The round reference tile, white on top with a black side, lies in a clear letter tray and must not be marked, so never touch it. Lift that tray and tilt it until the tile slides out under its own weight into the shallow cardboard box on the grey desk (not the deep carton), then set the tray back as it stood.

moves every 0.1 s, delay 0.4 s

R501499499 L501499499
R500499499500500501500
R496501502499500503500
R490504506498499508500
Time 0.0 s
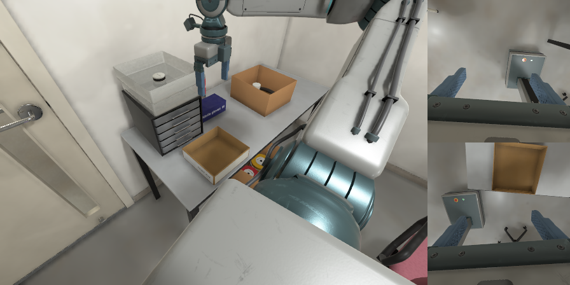C545 R501571381500600500558500581110e588514358 L365573211500600500558500581110e412469150

R481508512497499513500
R473512517495498520500
R465515524494499525500
R460517529494499530500
R457517534495501532500
R455518536495502534500e497573513
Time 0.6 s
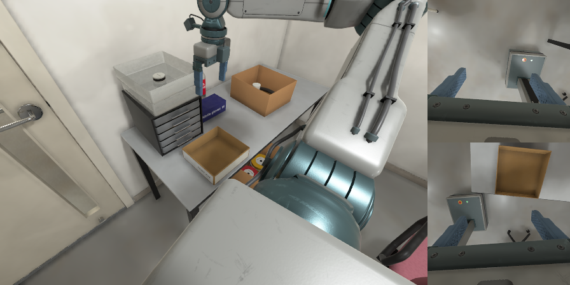C545 R498572383493600498558506582110e589518360 L365573211500600500558500581110e412469151

R456519538496504534500e492571511
R459519538496505532500e491573507
R464519536497506529500e489570504
R469519533498507526500
R475518528499507521500 L500500498
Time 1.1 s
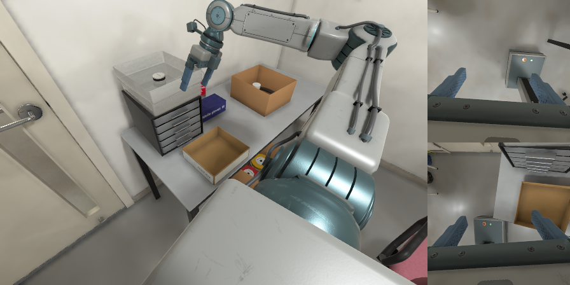C546 R480580396451587489548537580110e589548366 L365573211500600500558500581110e412469150

R481514522499506517500
R488509514499505511500
R493505507
R497501502500502503500
hold
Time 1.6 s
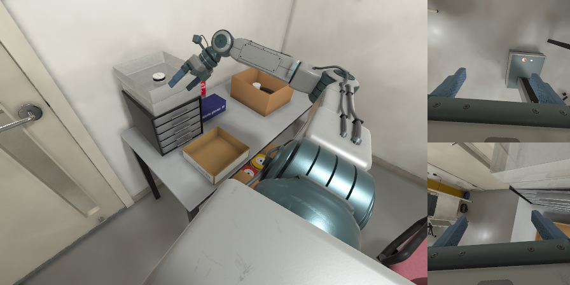C546 R467588410424564491537555575110e585568367 L365573211500600500558500581110e412469150

hold
hold
hold
hold
R502498498
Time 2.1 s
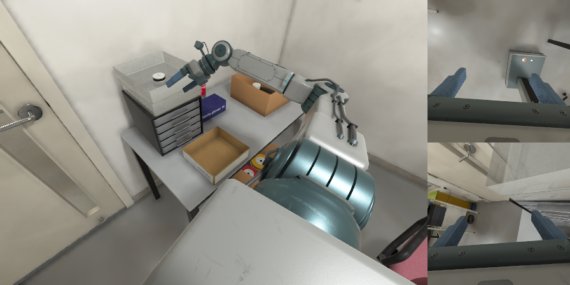C545 R464591414417556494535559573110e583576367 L365573211500600500558500581110e412469150

R502497497
hold
hold
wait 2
R503499502501500499500
R506499508501501498500
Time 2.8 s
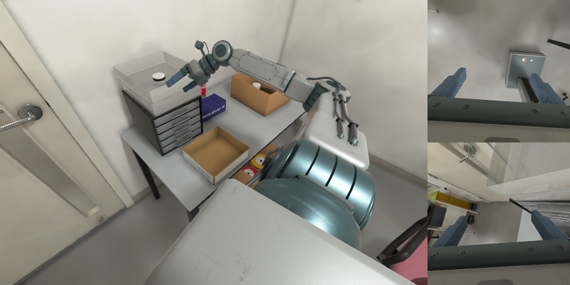C545 R464590414417556494535559573110e584574367 L365573211500600500558500581110e412469150

R512500520502502495500
R518501531503504493500
R525501544504505490500
R531501553505507488500
R536499560506508486500
R537497563506508486500
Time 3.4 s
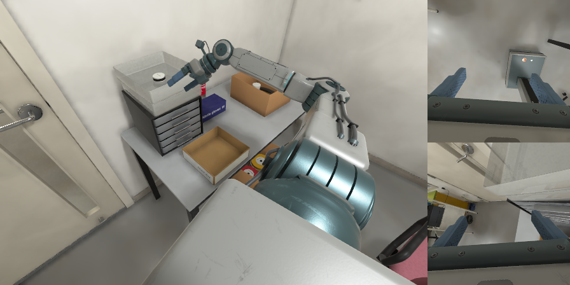C545 R466591418419558496537557573110e582576368 L365573211500600500558500581110e412469150

R535494565506507487500
R529493566506506488500
R516493568506505490500
R500493567507503491500
R479493560508502491500
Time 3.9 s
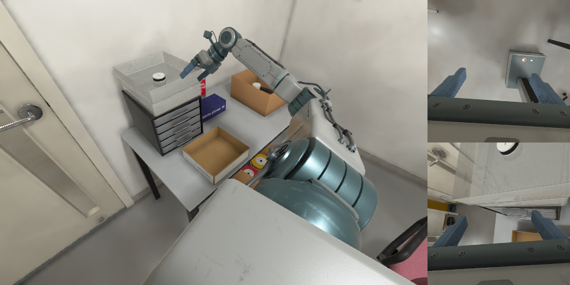C546 R477591438429570506551546573110e573582370 L365573211500600500558500581110e412469150

R460492550509501491460
R444490534510500489460
R436489519509500488460
R432488504508499488460
R432489492507499488468
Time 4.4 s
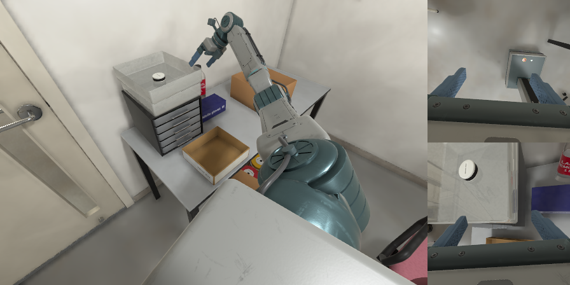C546 R481589467440578517561531573110e537580379 L365573211500600500558500581110e412469150

R433492482505499489500
R434495475503500490500
R436498470501501491500
R437499466500502492500
R439501463499502492500
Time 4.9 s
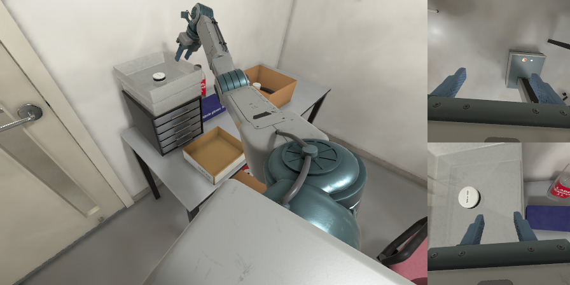C546 R456586473452584525564514576046e509571379 L366573211500600500558500581110e412469150

R440502461499503493500
R442503461499503494500
R443504461499503494500
R449503465499502495500
R457503469499502495500
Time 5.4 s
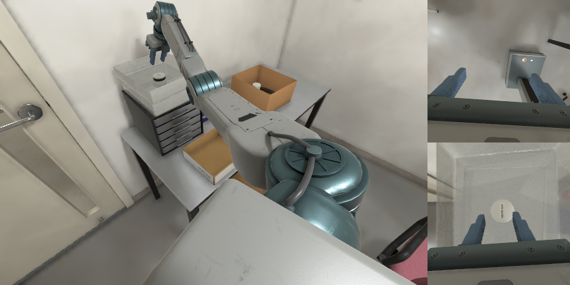C546 R433586463463589526566506575046e493570373 L366573211500600500558500581110e412469150

R469501477
R479500484
R489499491500500499500
hold
hold
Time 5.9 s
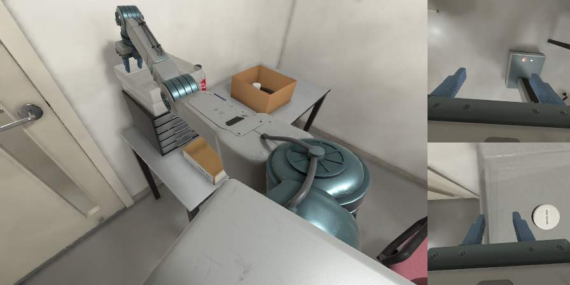C545 R410588448472592526569501572046e475568364 L366573211500600500558500581110e413469150

hold
hold
R502503498
R502509497500500500482
R503520497499501499500
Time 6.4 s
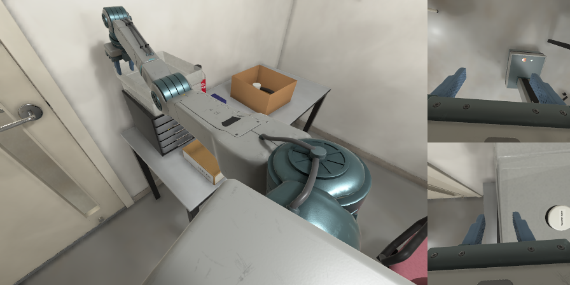C546 R405589445473593526569500572046e473567363 L366573211500600500558500581110e412469150

R503530496498501498500
R503537497
R502539497
R502533498499500499500
R502523498
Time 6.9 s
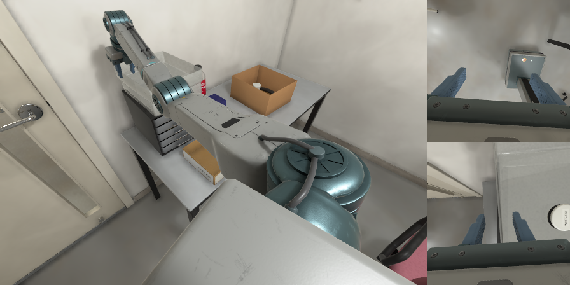C545 R405592444474593526570500572046e473569363 L366573211500600500558500581110e412469150

hold
R502504498
hold
R502499499500500500472
hold
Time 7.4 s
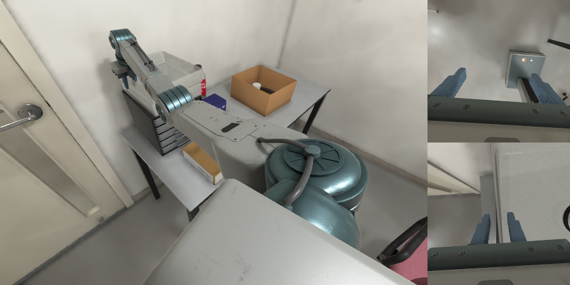C546 R406606444476594524570500572028e474576361 L366573211500600500558500581110e413469150

hold
R501499499
hold
hold
hold
hold
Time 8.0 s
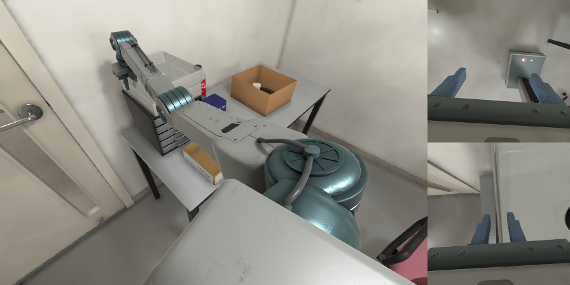C545 R406607444476594524570500572008e474576361 L366573211500600500558500581110e413469150

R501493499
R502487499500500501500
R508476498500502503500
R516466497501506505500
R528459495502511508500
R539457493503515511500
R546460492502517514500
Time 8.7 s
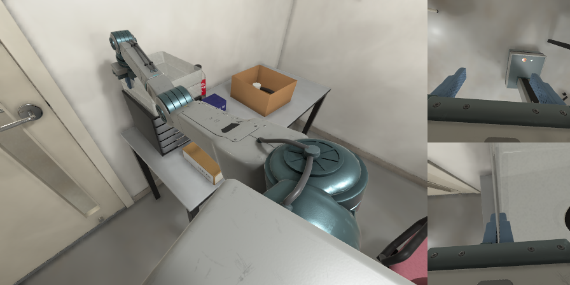C546 R406605443475594523570501572003e475576362 L366573211500600500558500581110e413469149

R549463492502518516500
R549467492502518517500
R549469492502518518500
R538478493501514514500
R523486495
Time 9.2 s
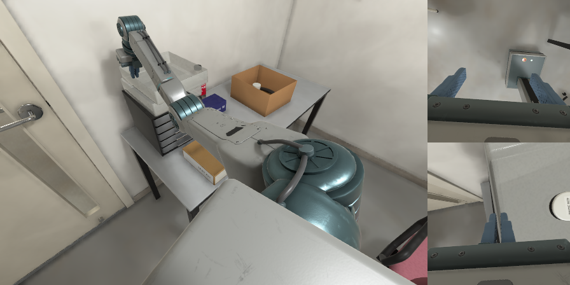C545 R418590442467589530580510559001e488589365 L366573211500600500558500581110e412469150

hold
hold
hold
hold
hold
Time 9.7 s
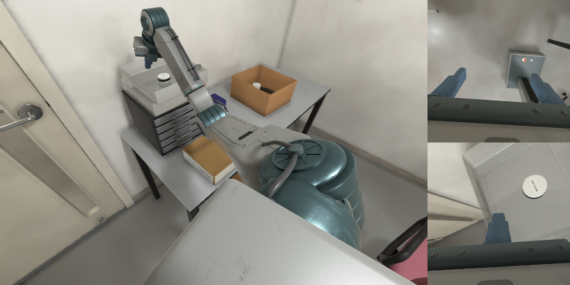C546 R433580440457581540587525543000e502596368 L365573211500600500558500581110e412469150

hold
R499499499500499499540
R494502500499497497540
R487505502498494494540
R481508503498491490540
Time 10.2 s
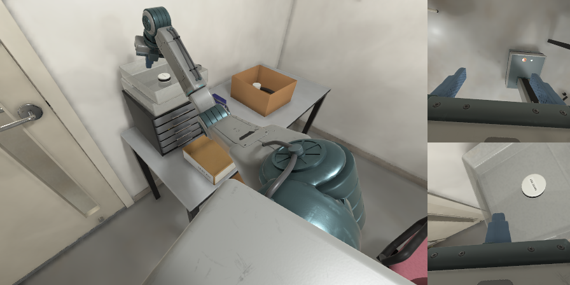C546 R433580440457581540587525542000e503596368 L366573211500600500558500581110e412469150

R474511504497488487538
R469512504496485484500
R467511503496484483500
R467509502496483482500
R471506502496485484500
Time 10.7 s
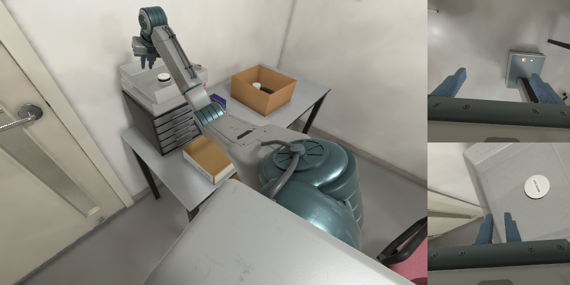C546 R429583441461585535586520548040e495591368 L365573211500600500558500581110e412469150

R476503501497487486500
R484502501498490490500
R491501500498494493500
hold
hold
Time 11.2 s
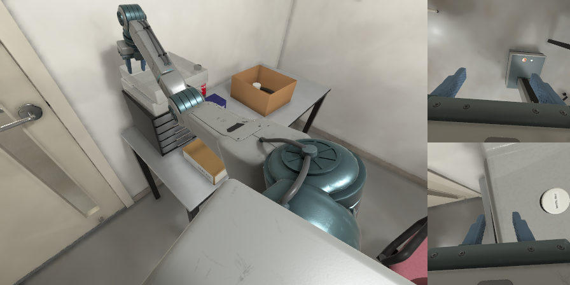C546 R416587443475594522576505565046e478573365 L366573211500600500558500581110e413469150

R501499499
hold
hold
R501503499
R501509499501500501482
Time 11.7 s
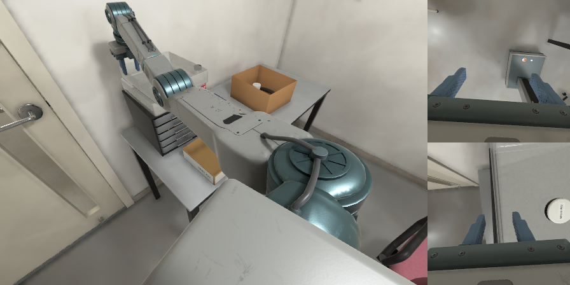C545 R412588443481596519572500570046e474564364 L366573211500600500558500581110e413469150

R501520499503500503500
R501531500505500504500
R502538500505500505500
R501540500504500504500
R501533499
R501524499 L501499499
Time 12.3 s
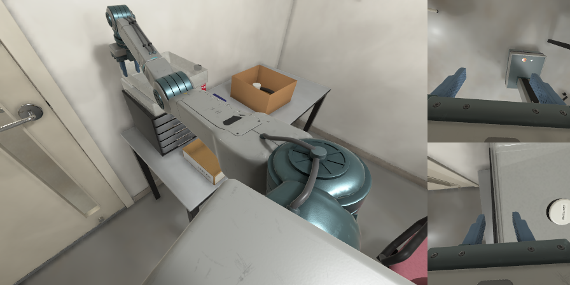C545 R412592443480596520572500570044e476571364 L366573211500600500558500581110e412469150

hold
R501505499
hold
R501499499500500500472
hold
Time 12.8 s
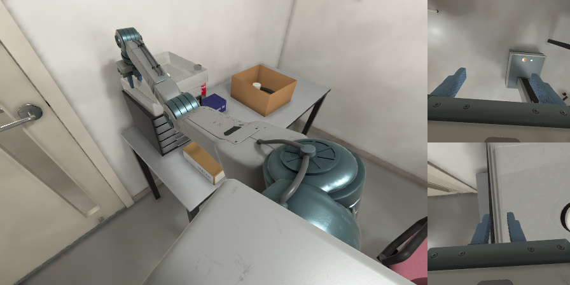C546 R412606443476594524572500570028e479583362 L366573211500600500558500581110e412469150

hold
hold
hold
hold
hold
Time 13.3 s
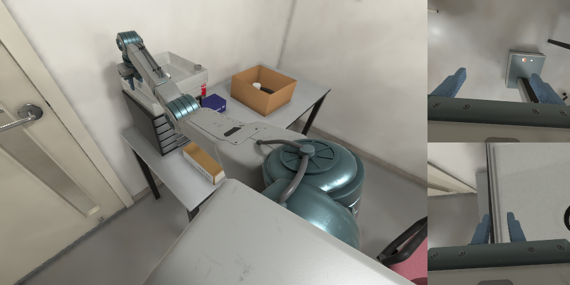C545 R412607443476594524572500570024e479583362 L366573211500600500558500581110e412469150

hold
R501494499
R502487498500500501500
R507476497501503503500
R515466496502506505500
R525460493502511508500
R535457490503515511500
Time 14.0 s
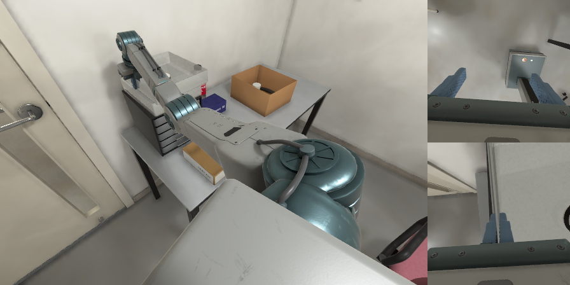C546 R412606443476594524572501570003e479583362 L366573211500600500558500581110e412469150

R541458489503517514500
R544460488503518515500
R545463489503518516500
R545466489503518516500
R545470489504518517500
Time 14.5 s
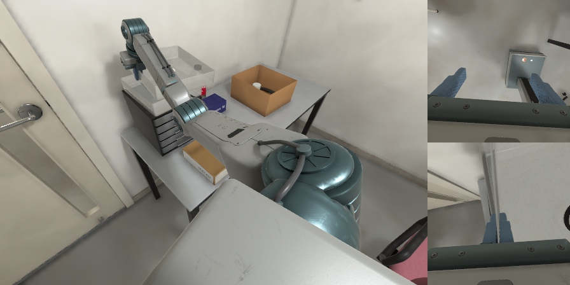C546 R420593441469591529580508560003e485587364 L366573211500600500558500581110e413469150

R545475489504518517500
R544480489504517517500
R544484490505517517500
R543488490506516517500
R541493490507515518500
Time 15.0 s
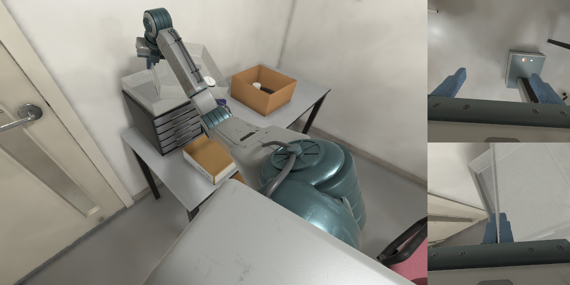C546 R437580437457580542588527538003e504598368 L365573211500600500558500581110e412469150

R539497490509514518500
R538502490510513517500
R535506490511512516500
R533510490513511516500
R529514490514511515500
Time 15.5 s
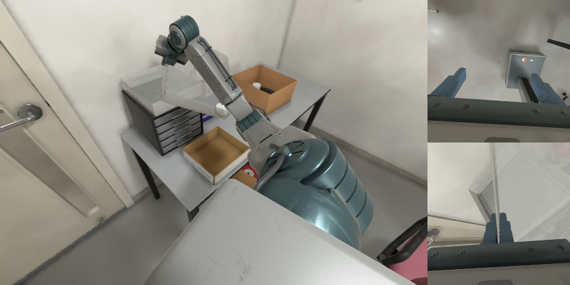C546 R453576434450563559585549520003e535602370 L365573211500600500558500581110e412469150

R526517489515510514500
R521518488513508512500
R517517488512507510500
R513513490509505507500
R509508492506503504500
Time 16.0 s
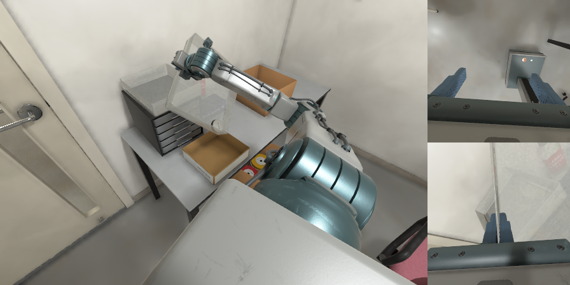C546 R466580432449537577573566516003e573591366 L365573211500600500558500581110e411469150

R506503494503502501500
hold
hold
R501498498501500499500
hold
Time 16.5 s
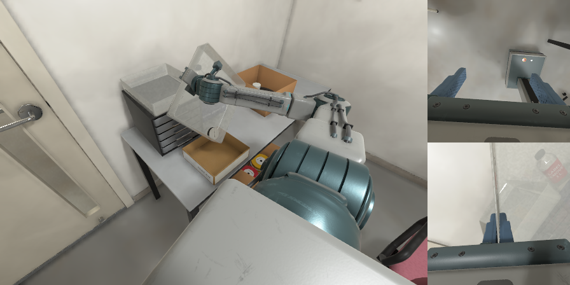C546 R472586429451519585565573521003e587583362 L365573211500600500558500581110e412469150

hold
R503499498502501500500
R505502497504502502500
R509508494507503504500
R512513491510505506500
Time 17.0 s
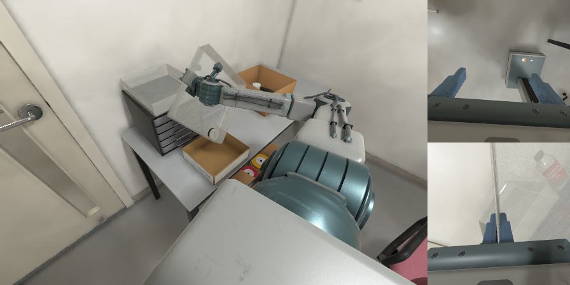C546 R472587428452519586566573521003e587583362 L365573211500600500558500581110e412469150

R516518488513507507500
R518522484516509509500
R520523479518510510500
R521522473520511510500
R521518467520511509500
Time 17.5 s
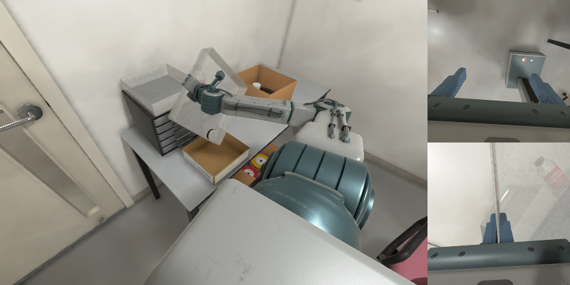C546 R475591427455507589562574525003e588590358 L365573211500600500558500581110e412469150

R520515462521511509500
R519511457520511509500
R519508455520510508500
R517505456518509507500
R515504460516508506500
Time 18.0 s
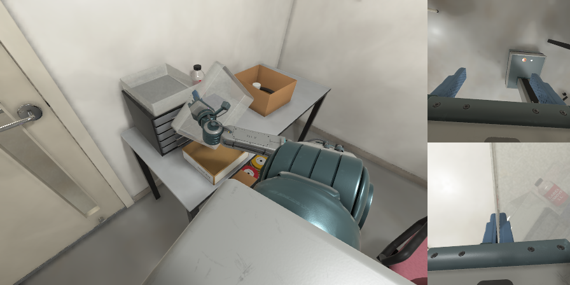C546 R483600417470477592556574537003e586618338 L365573211500600500558500581110e412469150

R513503464514507506500
R512503467513506505500
R511503469512506505500
R510504470511506504500
R510505471511505504500
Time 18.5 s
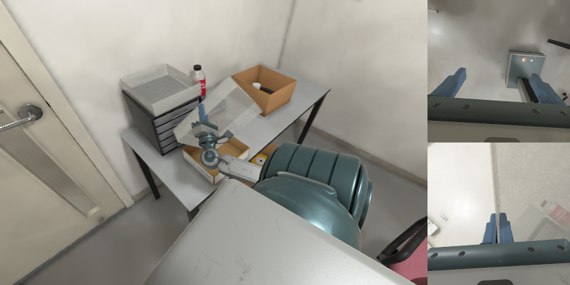C545 R490603401485453587554570547003e581635318 L365573211500600500558500581110e412469151

R509505472511505504500
R508506476510504504500
R507505479509504504500
R506504484506503503500
R504502489505502502500
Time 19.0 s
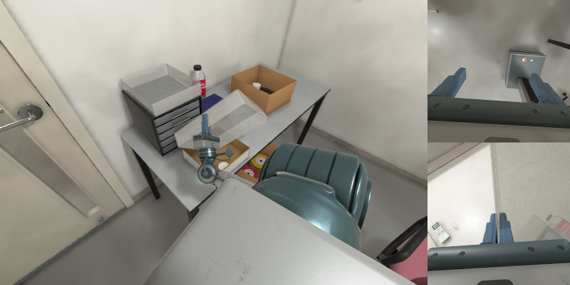C545 R493606390494441580553566553003e578640307 L365573211500600500558500581110e412469151

R503501494
hold
hold
R501498499501500500500
hold
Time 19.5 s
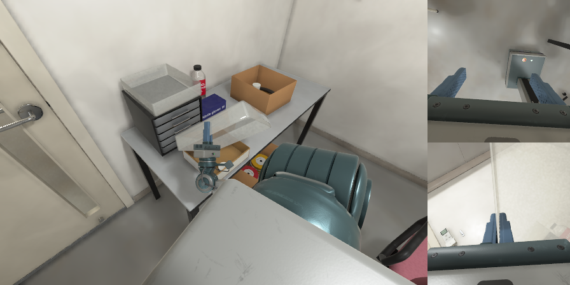C545 R496608383501433574553564556003e574644298 L365573211500600500558500581110e412469151

hold
R500497503500499499500
R498495507498499498500
R495492517495497497500
R493489526491495495500
R489487537487493493500
R486487544484491491500
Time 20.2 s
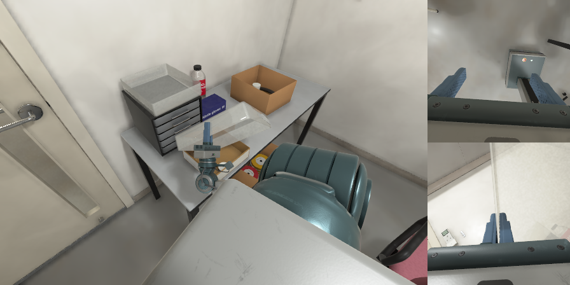C545 R496608383501433574552564557003e574644298 L365573211500600500558500581110e412469151

R483487549482490491500
R481489551481489490500
R480489550481489490500
R480488547480489490500
R481486543480489490500
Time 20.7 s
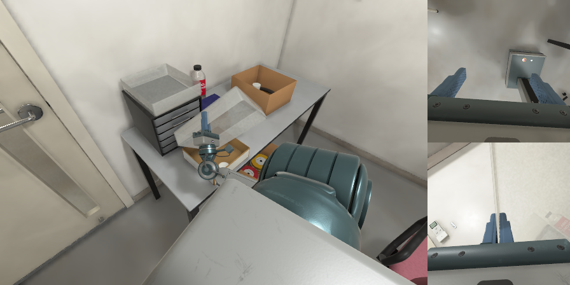C545 R491604398488449585553569549003e580637315 L365573211500600500558500581110e412469151

R481483538480489490500
R482479532481489490500
R482476527481490489500
R482473523481490489500
R482471519481490488500
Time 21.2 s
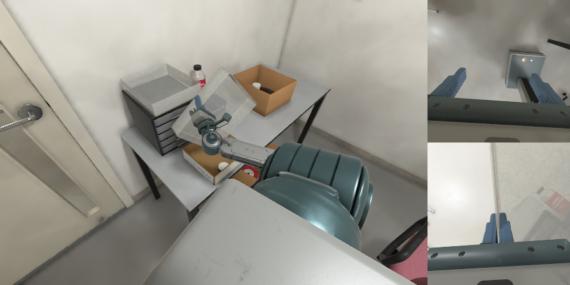C545 R483600417469478593556575536003e586617339 L365573211500600500558500581110e412469150

R482469516481490487500
R482468513482490486500
R481469511482490486500
R480470509483490485500
R477473507484489485500
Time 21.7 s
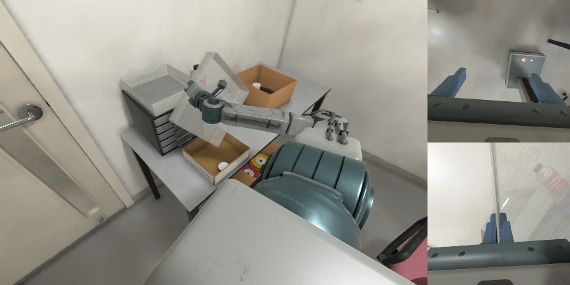C546 R476591427456506590562575525003e588594356 L365573211500600500558500581110e412469150

R474476505485488484500
R470480504486487484500
R467483503488486483500
R464487502489486482500
R462490502490486481500
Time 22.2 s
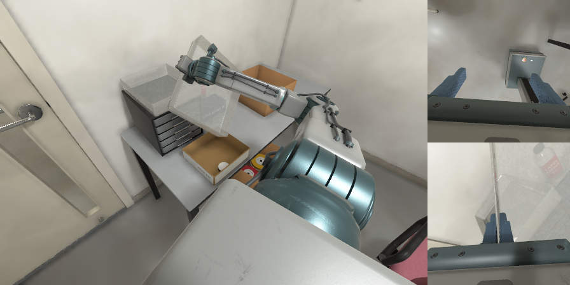C545 R468580432450537578574566515003e580586365 L365573211500600500558500581110e412469150

R460494503492485481500
R459498504493485481500
R458503505495485481500
R457508505495484481500
R456512505496484481500
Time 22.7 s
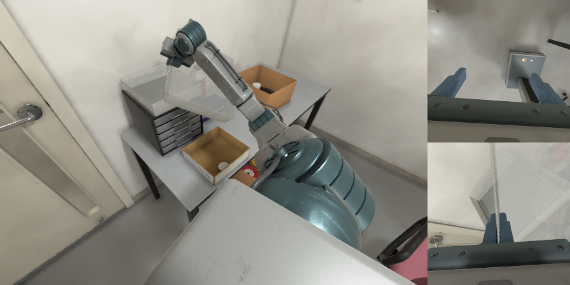C546 R453575435450564559586547521003e538602370 L365573211500600500558500581110e412469150

R455516505497483482500
R455521506498483482500
R455525507499482483500
R455529507499482483500
R455532507499482483500
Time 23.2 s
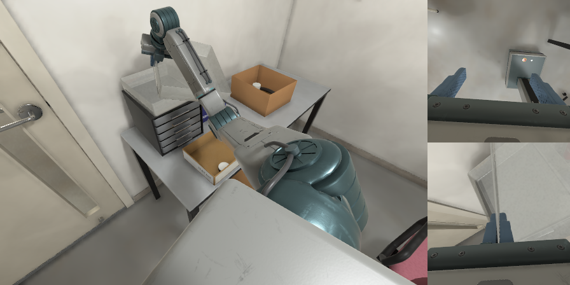C546 R438578438457579544589529536003e511599369 L365573211500600500558500581110e412469150

R455534508499482483500
R457536509499482484500
R465537507500485487500
R475536505500489490500
R487530503
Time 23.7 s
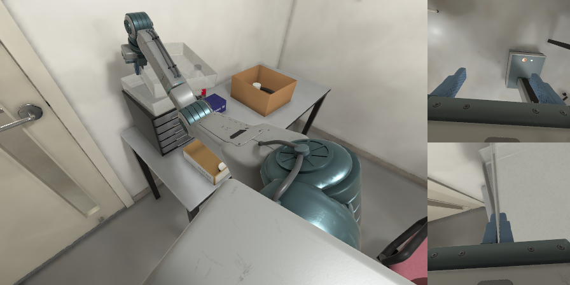C546 R417591441467590530579509560003e484587364 L366573211500600500558500581110e412469150

R497522502
R502514501
hold
R502501500501500500500
hold
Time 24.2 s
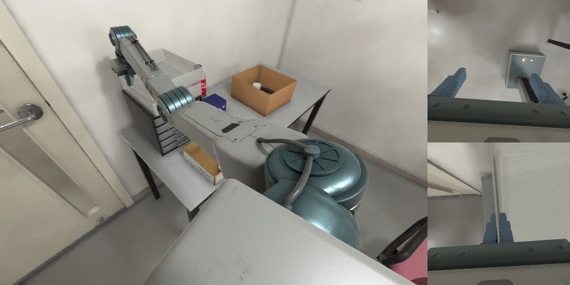C546 R406605443475594524570501572003e475576362 L366574211500600500558500581110e413469150

hold
hold
R502499500500500501540
R502499500500500501540
R501499499500500501540
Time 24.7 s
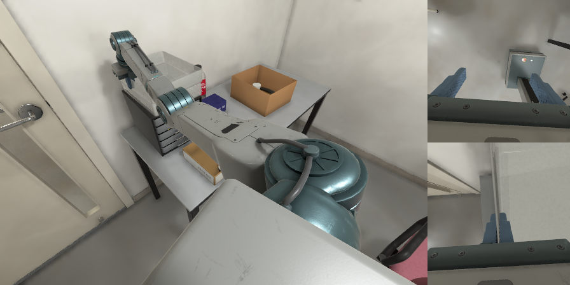C545 R406607444476594524570500572003e475577361 L366573211500600500558500581110e413469150

R501499499500500501540
R501499499500500501540
R501499499500500501540
R501498499500500500526
R501498499
hold
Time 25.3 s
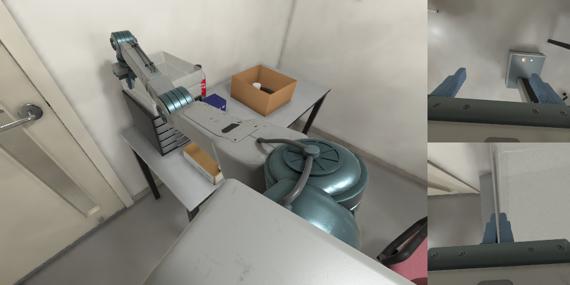C545 R406607444476594524570500572023e475577362 L366573211500600500558500581110e412469150

hold
hold
hold
R502495499
R502490499
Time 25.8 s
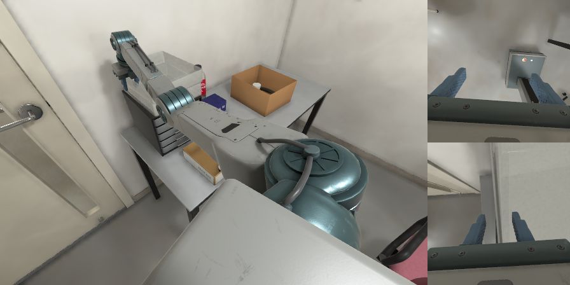C545 R406607444476594524570500572060e475576362 L366573211500600500558500581110e412469150

R501478499
R501464498
R497450495
R492442489
R484445480
R476458471
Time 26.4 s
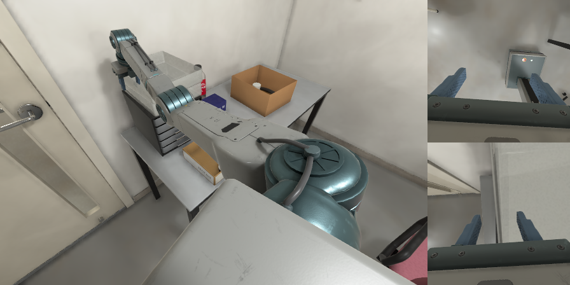C546 R406603444476594524570500572060e474573362 L366573211500600500558500581110e412469150

R473474469
R476486474
R485493483
hold
R499498496
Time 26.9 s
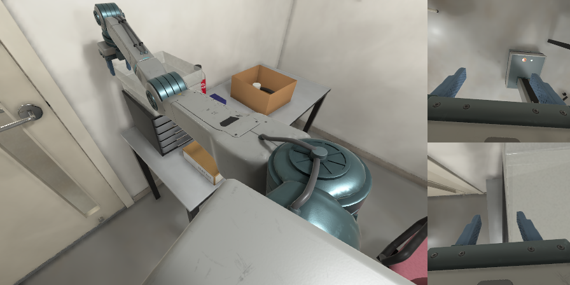C545 R401585439475594524570500572060e470565361 L366573211500600500558500581110e412469150

hold
hold
hold
hold
hold
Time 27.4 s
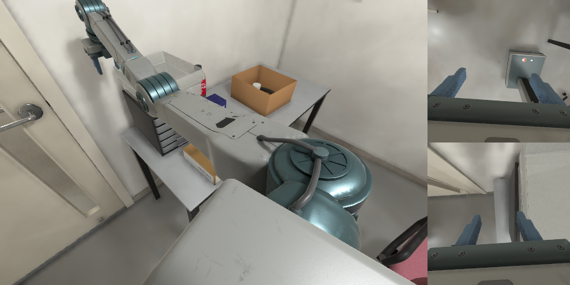C545 R395582432476594524570500572060e466564357 L366574211500600500558500581110e413469150

hold
hold
hold
hold
hold
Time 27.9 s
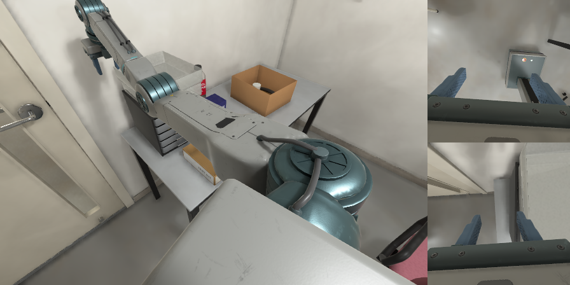C545 R395582432476594524570500572060e466564357 L366573211500600500558500581110e413469150

hold
hold
hold
hold
hold
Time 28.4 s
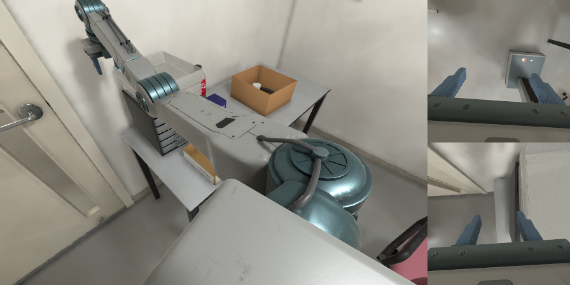C545 R395582432476594524570500572060e465564357 L366573211500600500558500581110e412469150

hold
hold
hold
hold
hold
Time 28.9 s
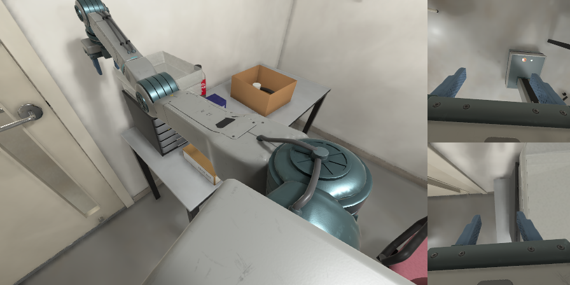C545 R395582432476594524570500572060e466564357 L366573211500600500558500581110e413469150

done
